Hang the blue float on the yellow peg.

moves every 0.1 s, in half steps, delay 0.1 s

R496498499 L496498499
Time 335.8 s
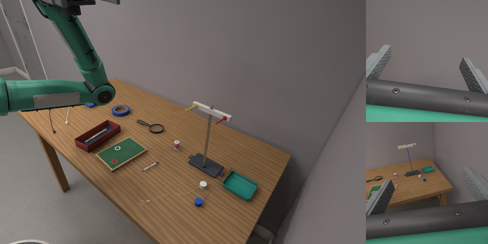C534 R386559253581507559559491420110e310639200 L455512374577506437437501423110e422595439

R496504499 L496502499
R496516499e499520502 L496516499e500518500
R496534501e499536502 L496534499e501538498
R498548499e497550503 L496548499e502552494
R498550499e494550504 L496548499e502552494
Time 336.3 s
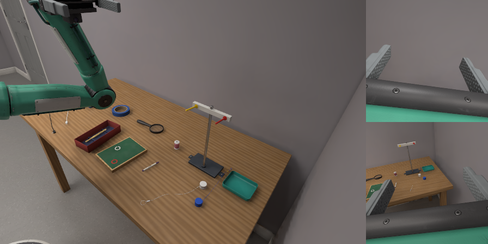C534 R386564253581507559559492420110e310643200 L455518374577506437437501422110e422600439

R496544499e497546501 L496542499e501546498
R496540501e500542500 L496538501e499542502
R496538499e500542500 L496538501e500542500
R496532499e505536497 L496532501e499534504
R496520499e511524493 L496518499e497518510
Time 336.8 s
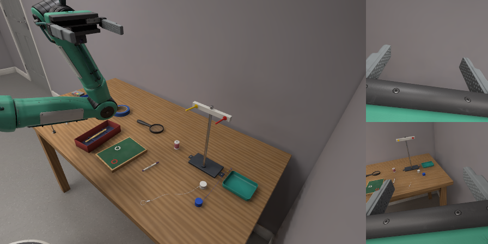C534 R386576253581507559559492420110e309655201 L456529374577506437437501422110e422612438

hold
hold
hold
hold
L501504498499498504494
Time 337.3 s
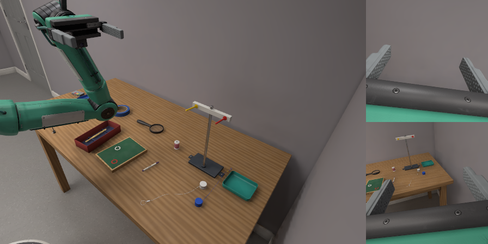C534 R386578253581507559559491420110e310658200 L455531374577506437437501423110e422614439

L505510497498498508489
L516522497495494515500
L525534494491492522494
L534546492489490528500
L539552492487488532494
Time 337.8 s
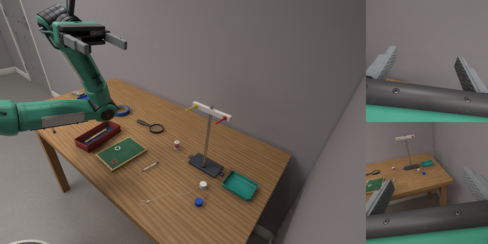C534 R386578253581507559559492420110e310658200 L460537373579513440441489420093e421615439

L539554492487484534500
L538554494485484533495
L536554493486482531500
L539554492487482532494
L538554494488480530500
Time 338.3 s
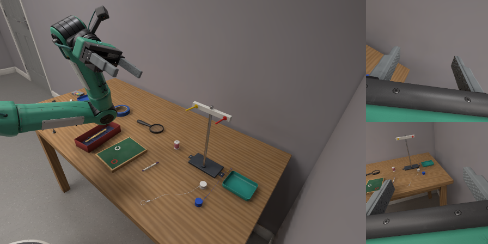C534 R386578253581507559559492420110e310658200 L472552371580530449460463416076e421619438

L538556494488480530495
L540558494488478530500
L540558494488478530494
L540560494491476529500
L542560495493474527494
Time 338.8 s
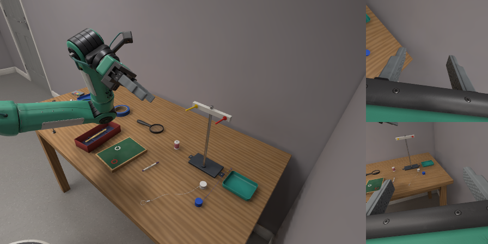C534 R386578253581507559559492420110e310658200 L483567369578547459489446416065e421619439

L544564495496472526500
L546568496498472527495
L549576497500472525500e518504478
L553582499505470523494e523512468
L552588500512472521500e525514464
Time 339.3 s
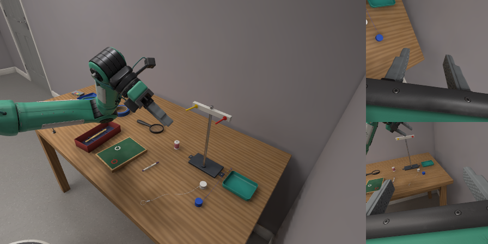C534 R386578253581507559559492420110e310658200 L497586368573565477523446419048e423617437

L554592503517474518494e525514462
L554596507520478515500e520520464
L551596511523482512495
L549596512526486511500
L548594514527490509494e512500483
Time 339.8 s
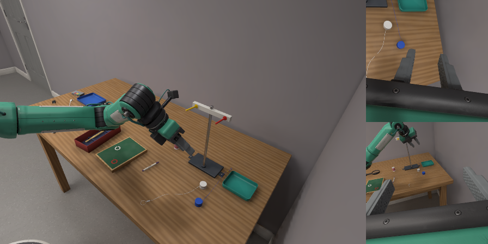C534 R386578253581507559559492420110e310658200 L512612370564577504547465419037e428621428

L548596516525494508500e508500488
L546596521525496506495
L543598523523500506500
L544596527523502506494
L543594535522504505500
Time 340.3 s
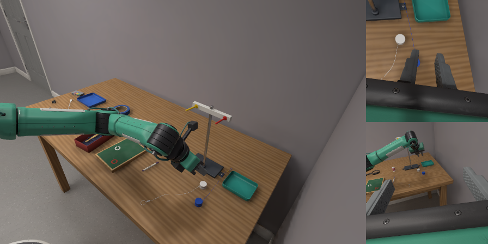C534 R386578253581507559559492420110e310658200 L525638375557578525553488416020e430623424

L545590542520504502500
L548580552515502501500
L550572560511502497500
L552560572510500495500
L555550577508496494500e507494492
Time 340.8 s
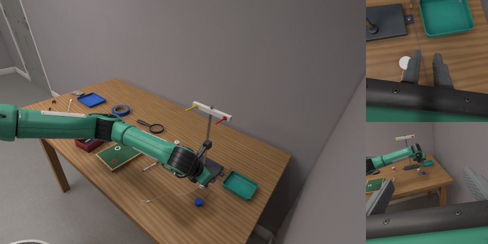C534 R386578253581507559559492420110e310658200 L538661388557575535552501414020e430628421

L553538576505494491500e509490490
L550528573503494490500e510490489
L541522562501496490500e513490487
L534514549501496490500e511494485
L521508532501496492500e509496486
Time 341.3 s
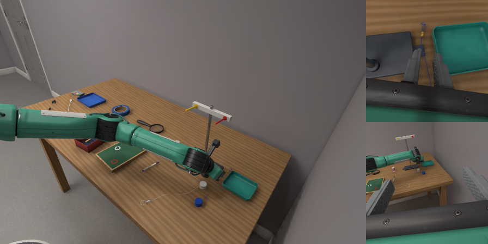C534 R386578253581507559559492420110e310658200 L552670407559569541556501417020e432626419

L511504518502498494500e508496490
L504498508
hold
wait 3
L496494499
hold
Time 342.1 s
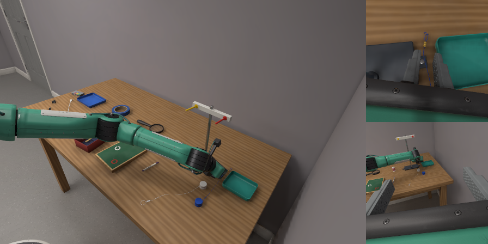C534 R386578253581507559559492420110e310658200 L554672410561567543557500418020e433625417

L496494499
hold
hold
L497496501500500500494
L499498504
L503500505
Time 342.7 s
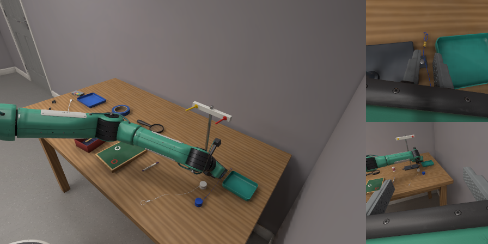C534 R386578253581507559559492420110e310658200 L554671410561567543557500418013e433625418

L504500506
L504500506
L504500506e508492490
L504500506e509488490
L504498508
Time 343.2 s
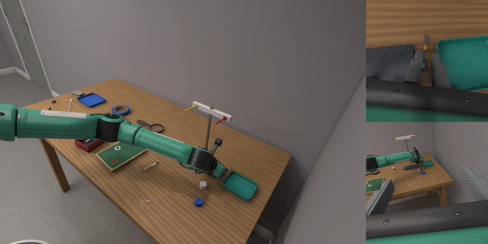C534 R386578253581507559559492420110e310658200 L556672412561567543557500418014e434624416

L504500506
L506500506
L504502506
L504502508
L504500508
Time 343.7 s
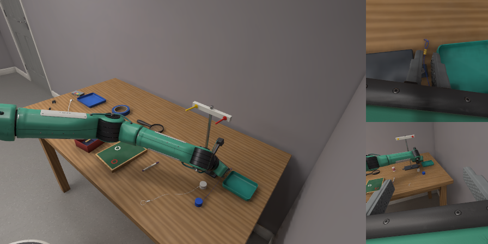C534 R386578253581507559559492420110e310658200 L558673414561567543558500418014e435623415

L504500506
L504502506498498499500
L505502504e510492482
L504502506e511490485
L504500508
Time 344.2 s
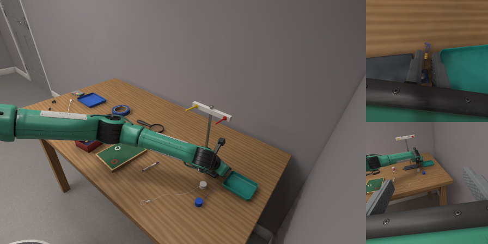C534 R386578253581507559559492420110e310658200 L560675415560567543558500419014e437623412

L503502505
L503502503
L503504503
L503504505
L503506503
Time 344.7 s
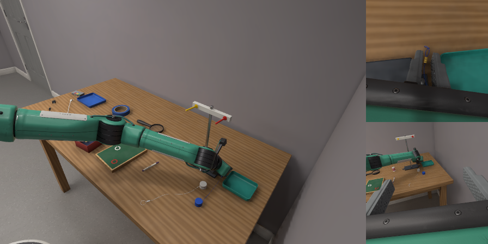C534 R386578253581507559559492420110e310658200 L562676417560567543558499419014e438622409

L501506503
L499506502
L497504501e506496487
L498502499e508492488
L497500501
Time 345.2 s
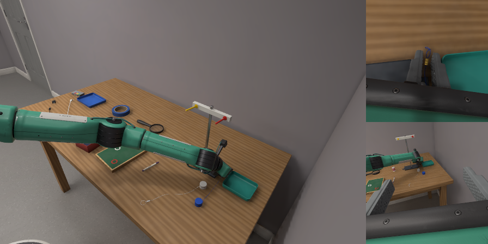C534 R386578253581507559559492420110e310658200 L563679418560567543558500419014e439623407

L496502501
L496502499
L496502499
L496502499
L496504499
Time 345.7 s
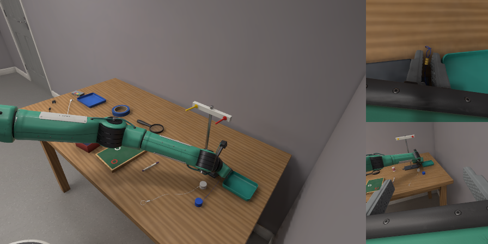C534 R386578253581507559559492420110e310658200 L563680418560567543558499419014e439622406

L496506499
L496498499
hold
hold
hold
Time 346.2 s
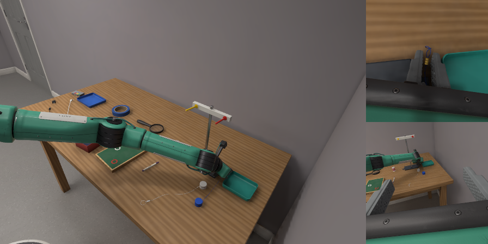C534 R386578253581507559559492420110e310658200 L563680418561567543558499419014e439622406

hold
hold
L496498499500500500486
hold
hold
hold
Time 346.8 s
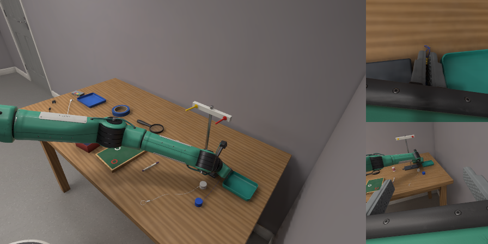C534 R386578253581507559559492420110e310658200 L563680418561567543558499419005e439622406

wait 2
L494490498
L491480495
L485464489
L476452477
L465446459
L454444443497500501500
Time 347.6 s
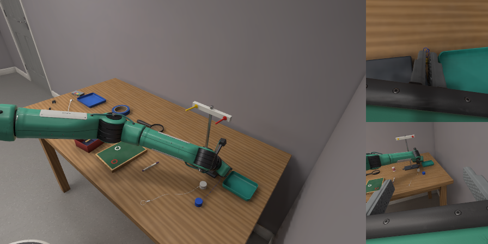C534 R386578253580507559559492420110e310658200 L560674415561567543558499419005e437620412

L446450434496498501500
L443456431494498500500
L441458428492498499500
L441458430487498500500
L440454434484498499500
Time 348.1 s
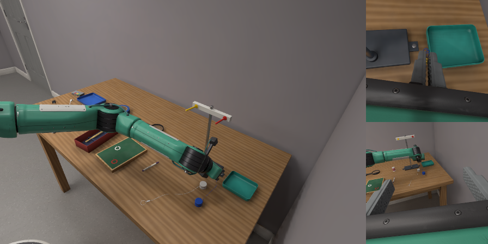C534 R386578253580507559559492420110e310658200 L547662398561568541559496419005e433616423

L440446440477498499500
L445434450472496497500
L452422461467496498500
L458414474465496497500
L463408484463496496500
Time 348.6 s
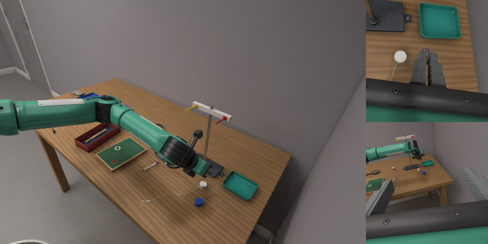C534 R386578253580507559559492420110e310658200 L533648384561574527560478423005e429611431

L468404494463496496500
L471402499463496496500
L472404508463496496500
L472406514463496496500
L469408524465496497500
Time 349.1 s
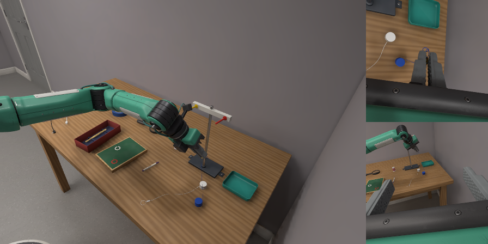C534 R386578253580507559559492420110e310658200 L525624383563577505562453437005e423603441

L465412531465496497500
L461420542465496497500
L458432551467496498500
L455446565472498497500
L454462571475498498500e411442553
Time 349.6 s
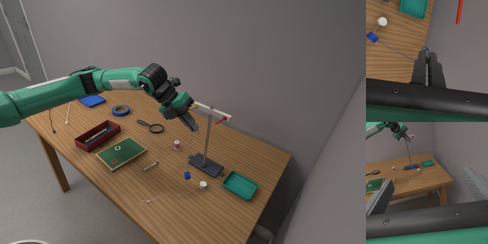C534 R386578253580507559559492420110e310658200 L516603392566573483562435457005e408591454

L457478568480498498500e419454541
L465490562484498499500
L472500552490500499500
L478500541494500500500
L483500526
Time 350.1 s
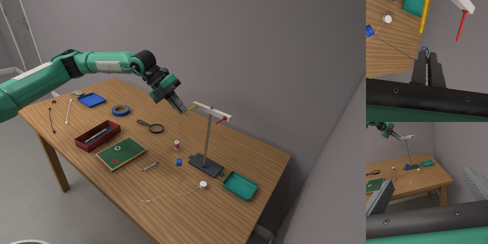C534 R386578253581507559559492420110e310658200 L506598409567568472561427470005e388578465

L489500515
L494500506500500500500
hold
hold
hold
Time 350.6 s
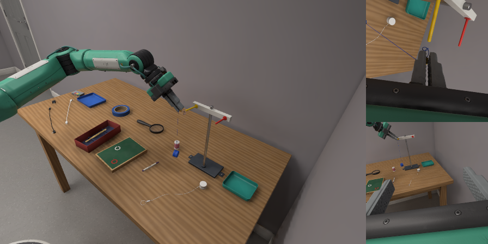C534 R386578253580507559559492420110e310658200 L504598413567568471562427471005e384577466

hold
hold
hold
hold
hold
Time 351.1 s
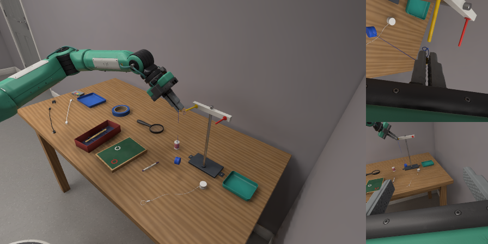C534 R386578253580507559559492420110e310658200 L504598413567568471562427471005e384577466

hold
hold
hold
hold
hold
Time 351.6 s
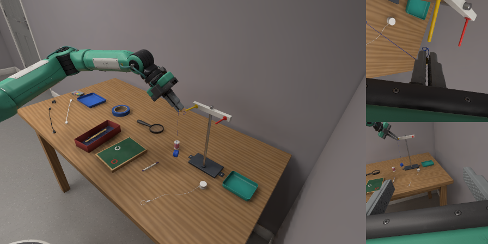C534 R386578253581507559559492420110e310658200 L504599413567568471562427471005e384577466

hold
hold
hold
hold
hold
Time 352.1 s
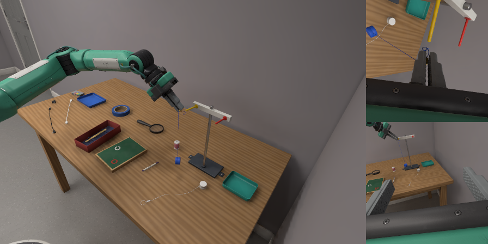C534 R386578253581507559559492420110e310658200 L504599413567568471562427471005e384577466

hold
hold
hold
hold
hold
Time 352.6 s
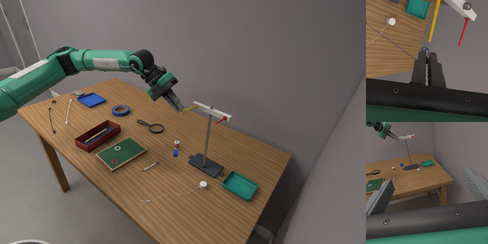C534 R386578253581507559559492420110e310658200 L504599413567568471562427471005e384577466

hold
hold
hold
hold
hold
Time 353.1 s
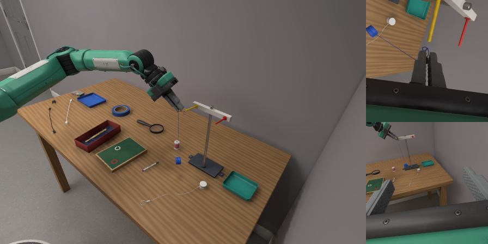C534 R386578253581507559559492420110e310658200 L504599413567568471562427471005e384577466

hold
hold
hold
hold
hold
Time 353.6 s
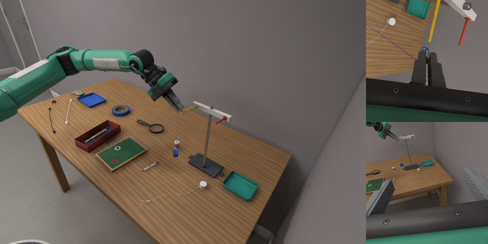C534 R386578253581507559559492420110e310658200 L504599413567568471562427471005e384577466

hold
hold
hold
hold
hold
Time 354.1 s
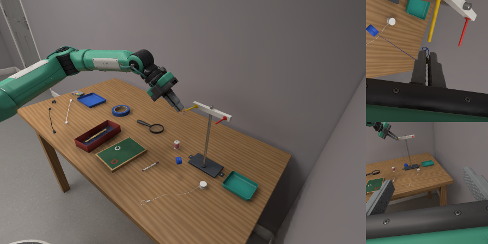C534 R386578253581507559559492420110e310658200 L504599413567568471562427471005e384577466

hold
hold
hold
hold
hold
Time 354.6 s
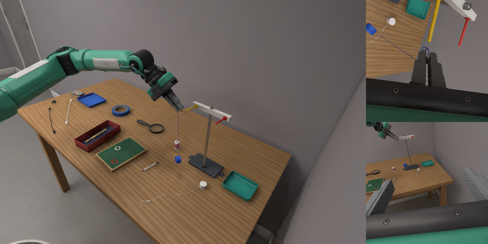C534 R386578253581507559559492420110e310658200 L504599413567568471562427471005e384577466

hold
hold
hold
hold
hold
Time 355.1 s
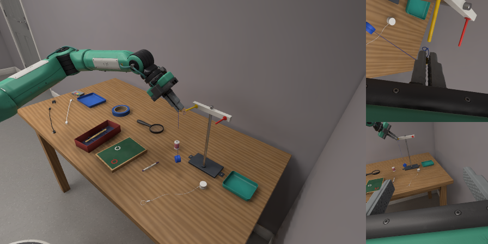C534 R386578253581507559559492420110e310658200 L504599413567568471562427471005e384577466

hold
hold
hold
hold
hold
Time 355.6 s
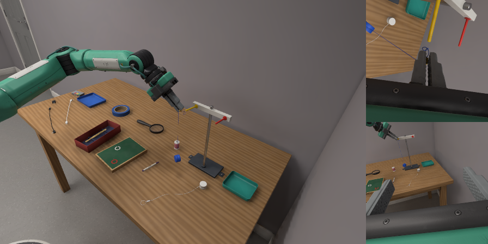C534 R386578253581507559559492420110e310658200 L504599413567568471562427471005e384577466

hold
hold
hold
hold
hold
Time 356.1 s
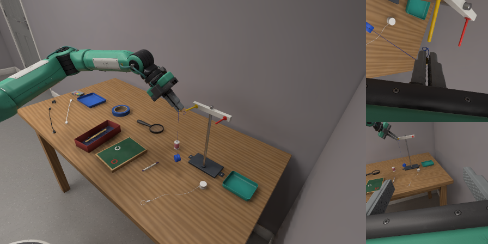C534 R386578253581507559559492420110e310658200 L504599413567568471562427471005e384577466

hold
hold
hold
hold
hold
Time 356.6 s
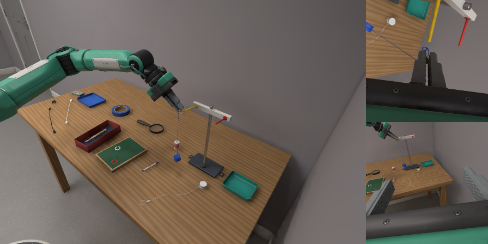C534 R386578253581507559559492420110e310658200 L504599413567568471562427471005e384577466

hold
hold
hold
hold
hold
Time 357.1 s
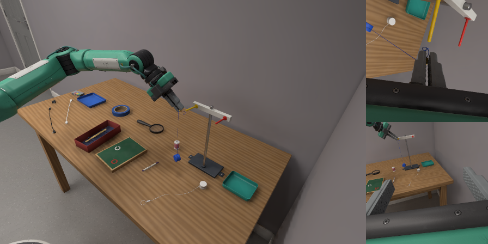C534 R386578253581507559559492420110e310658200 L504599413567568471562427471005e384577466

hold
hold
hold
hold
hold
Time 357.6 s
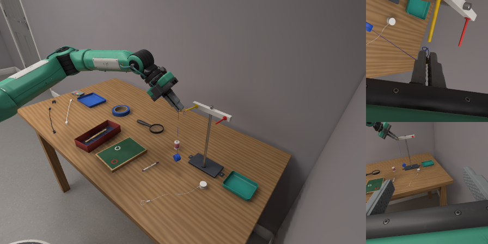C534 R386578253581507559559492420110e310658200 L504599413567568471562427471005e384577466

hold
hold
hold
hold
hold
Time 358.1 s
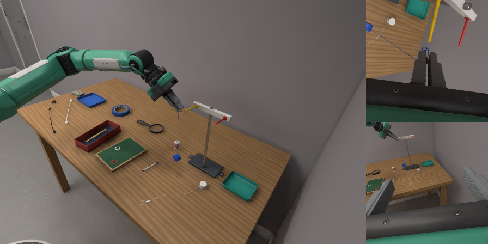C534 R386578253581507559559492420110e310658200 L504599413567568471562427471005e384577466

hold
hold
hold
hold
L497494501501498498500
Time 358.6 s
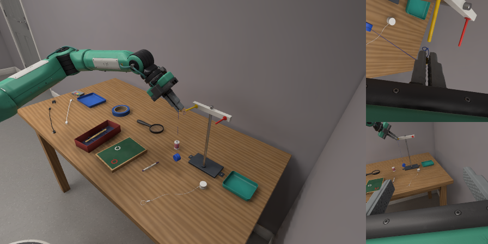C534 R386578253581507559559492420110e310658200 L504599413567568471562427471005e384577466

L497494503504498495500
L496492505511494491500
L496494505519490487500
L497494503523488482500
L497494501523488482500
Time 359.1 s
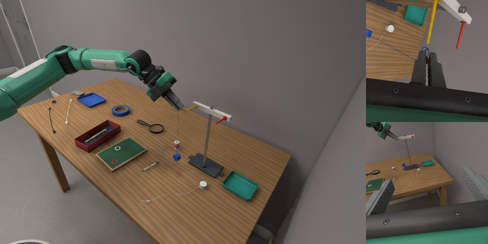C534 R386578253581507559559492420110e310658200 L504598414572566479559426468005e382575466

L499496502516492489500
L499498502
hold
L497496501501500498500
hold
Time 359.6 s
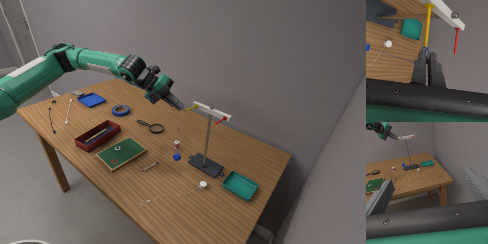C534 R386578253581507559559492420110e310658200 L505598415578562491555425462005e382573466

hold
hold
hold
hold
hold
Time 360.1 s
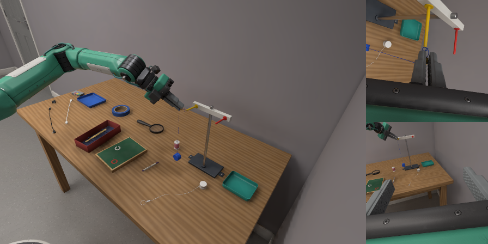C534 R386578253581507559559492420110e310658200 L505598415579561491554425462005e382573466

hold
hold
hold
hold
hold
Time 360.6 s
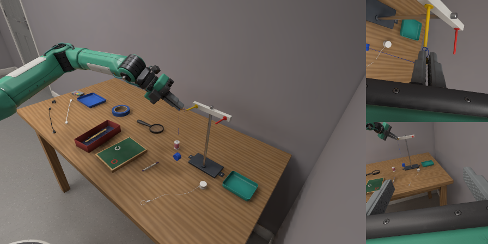C534 R386578253581507559559492420110e310658200 L505598415579561491554425462005e382573466

hold
hold
hold
hold
hold
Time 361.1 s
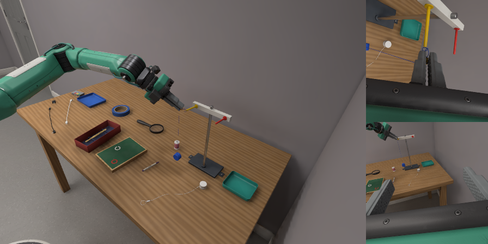C534 R386578253581507559559492420110e310658200 L505598415579561491554425462005e382573466

hold
hold
hold
hold
hold
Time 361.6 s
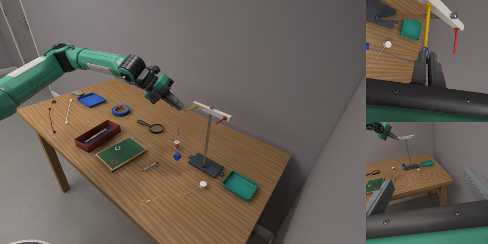C534 R386578253581507559559492420110e310658200 L505598415579561491554425462005e382573466

hold
hold
hold
hold
hold
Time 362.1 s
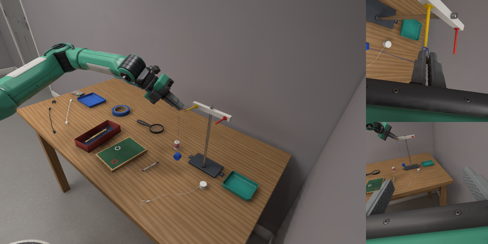C534 R386578253581507559559492420110e310658200 L505598415579561491554425462005e382573466

hold
hold
hold
L498500499
hold
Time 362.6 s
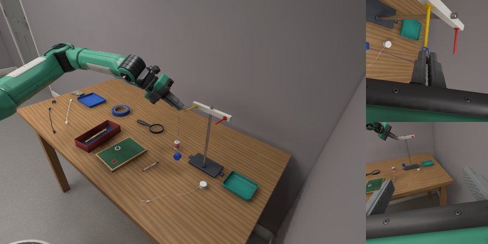C534 R386578253581507559559492420110e310658200 L505598415579561491554425462005e382573466

L499500502
L501498504
L502498507
L502498507
L504500508
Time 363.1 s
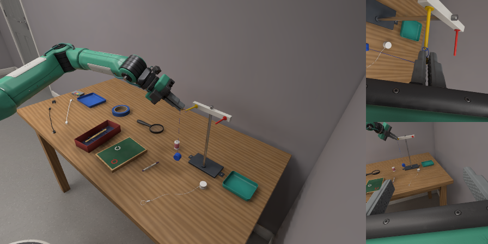C534 R386578253581507559559492420110e310658200 L506598416579561491554425462005e382573466

L504500508
L505498510
L506498513
L508500513
L508500513
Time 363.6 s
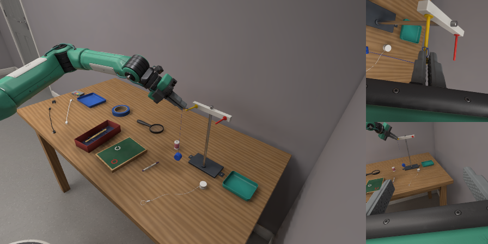C534 R386578253581507559559492420110e310658200 L508599418579561491554425462005e382573466

L508500513
L508498515
L508498515
L508500513
L507500511
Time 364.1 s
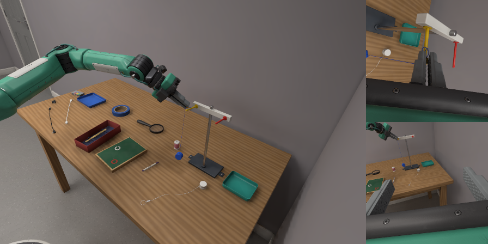C534 R386578253581507559559492420110e310658200 L511599422579561491554425462005e383574466

L505500510
L500498513502500492500
L496498513505500485500
L491500514504498480500
L490506511504498480500
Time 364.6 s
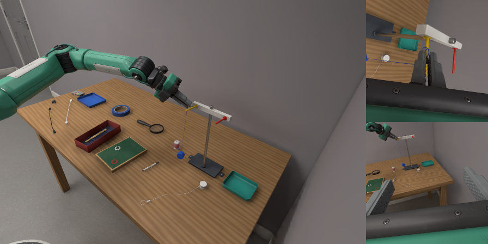C534 R386578253580507559559492420110e310658200 L513600426582557492550423461005e382573466

L491510510506500481500
L492512504506500481500
L494514500504500482500
L497514497504500482500
L499512496505500485500
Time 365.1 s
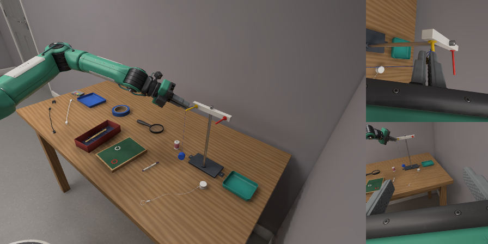C534 R386578253581507559559492420110e310658200 L511603428590543495537417458005e377573468

L501510492505500485500
L501506492504500489500
L500502494501500492500
hold
hold
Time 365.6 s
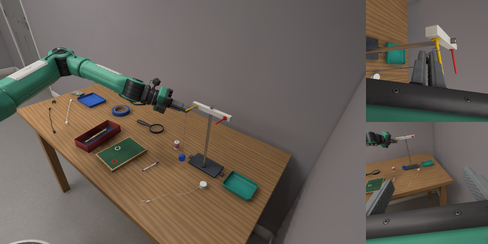C534 R386578253580507559559492420110e310658200 L512606426595532497527415455005e377579469

hold
hold
hold
hold
hold
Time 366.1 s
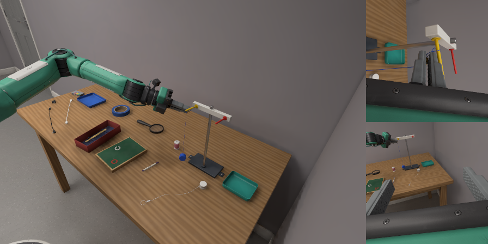C534 R386578253581507559559492420110e310658200 L512606426595532496527415455005e377579469

hold
hold
hold
hold
hold
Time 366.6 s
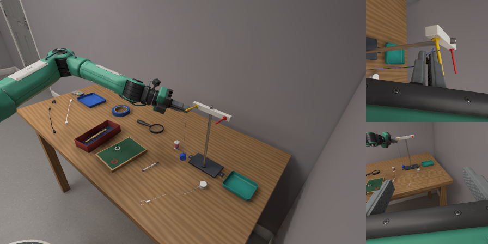C534 R386578253581507559559492420110e310658200 L512606426595532496527415455005e377579469

hold
hold
hold
hold
hold
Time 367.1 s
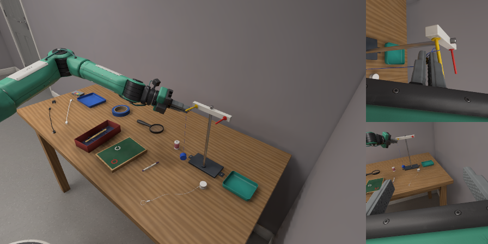C534 R386578253581507559559492420110e310658200 L512606426595532496527415455005e377579469

hold
hold
hold
L498496499500500500510
L498496499500500500506
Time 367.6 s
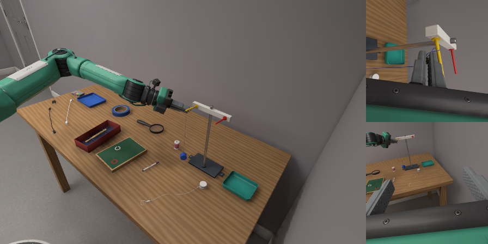C534 R386578253581507559559492420110e310658200 L512606426595532496527415455005e377579469

hold
L496498499
L494498498
L492498499
L485498501
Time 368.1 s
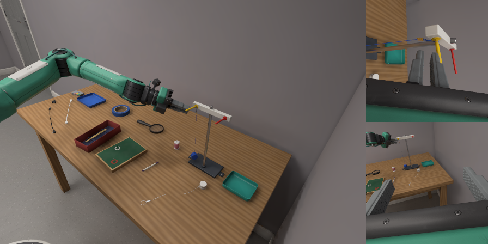C534 R386578253581507559559492420110e310658200 L512606426595532496527415455011e377579469

L473498504
L461498502
L450500498
L441500495500500500529
L431502492
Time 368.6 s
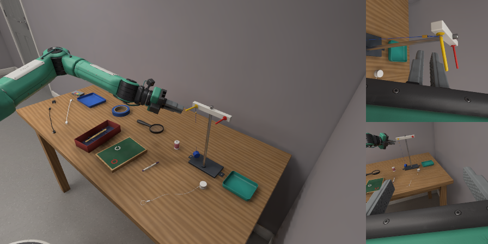C534 R386578253580507559559492420110e310658200 L505607427595532497527415455011e370578470

L424504488
L421504483e440520510
L428502483e448524506
L447502487e463520503
L471502493e480514502
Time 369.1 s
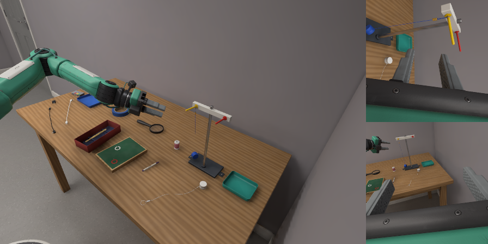C534 R386578253580507559559492420110e310658200 L486608423595532497527415456040e355581473

hold
L494498498
hold
L496496499
hold
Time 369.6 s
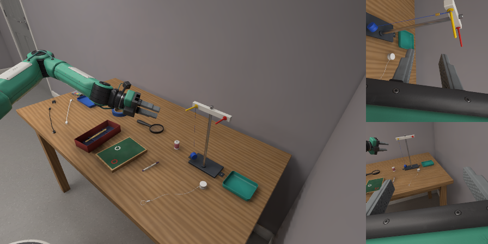C534 R386578253580507559559492420110e310658200 L482609422595532497527415455040e352583473

hold
hold
hold
hold
hold
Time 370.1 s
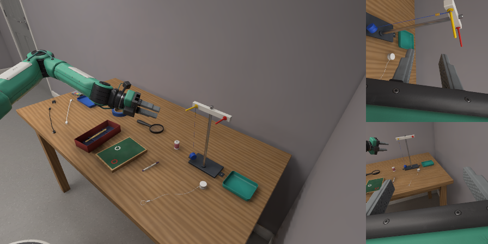C534 R386578253580507559559492420110e310658200 L482609422595532497527415455040e352583473

hold
hold
hold
hold
hold
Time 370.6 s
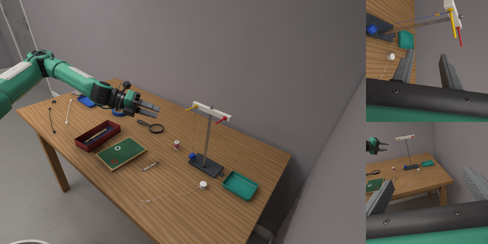C534 R386578253581507559559492420110e310658200 L482609422595532497527415455040e352583473

hold
hold
hold
hold
hold
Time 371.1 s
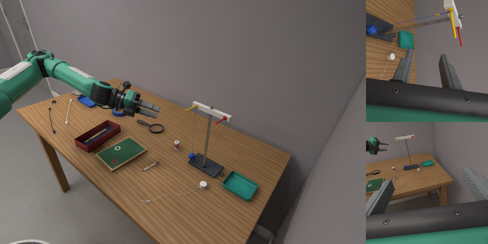C534 R386578253581507559559492420110e310658200 L482609422595532497527415455040e352583473

hold
hold
hold
hold
hold
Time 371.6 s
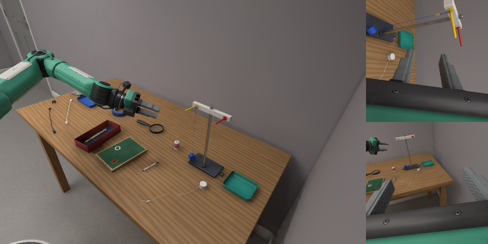C534 R386578253581507559559492420110e310658200 L482609422595532497527415455040e352583473

hold
hold
hold
hold
hold
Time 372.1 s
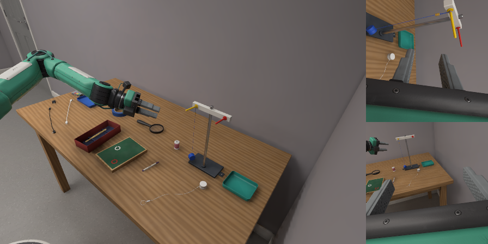C534 R386578253581507559559492420110e310658200 L482609422595532497527415455040e352583473

hold
hold
hold
hold
hold
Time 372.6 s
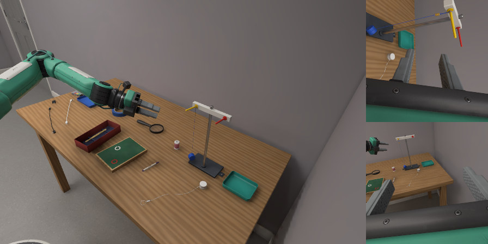C534 R386578253581507559559492420110e310658200 L482609422595532497527415455040e352583473

hold
hold
hold
hold
hold
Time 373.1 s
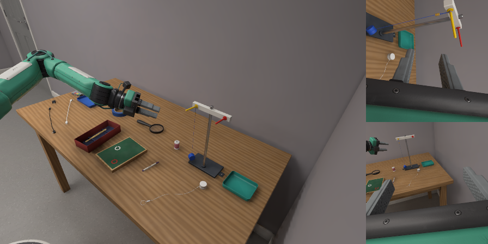C534 R386578253581507559559492420110e310658200 L482609422595532497527415455040e352583473

done
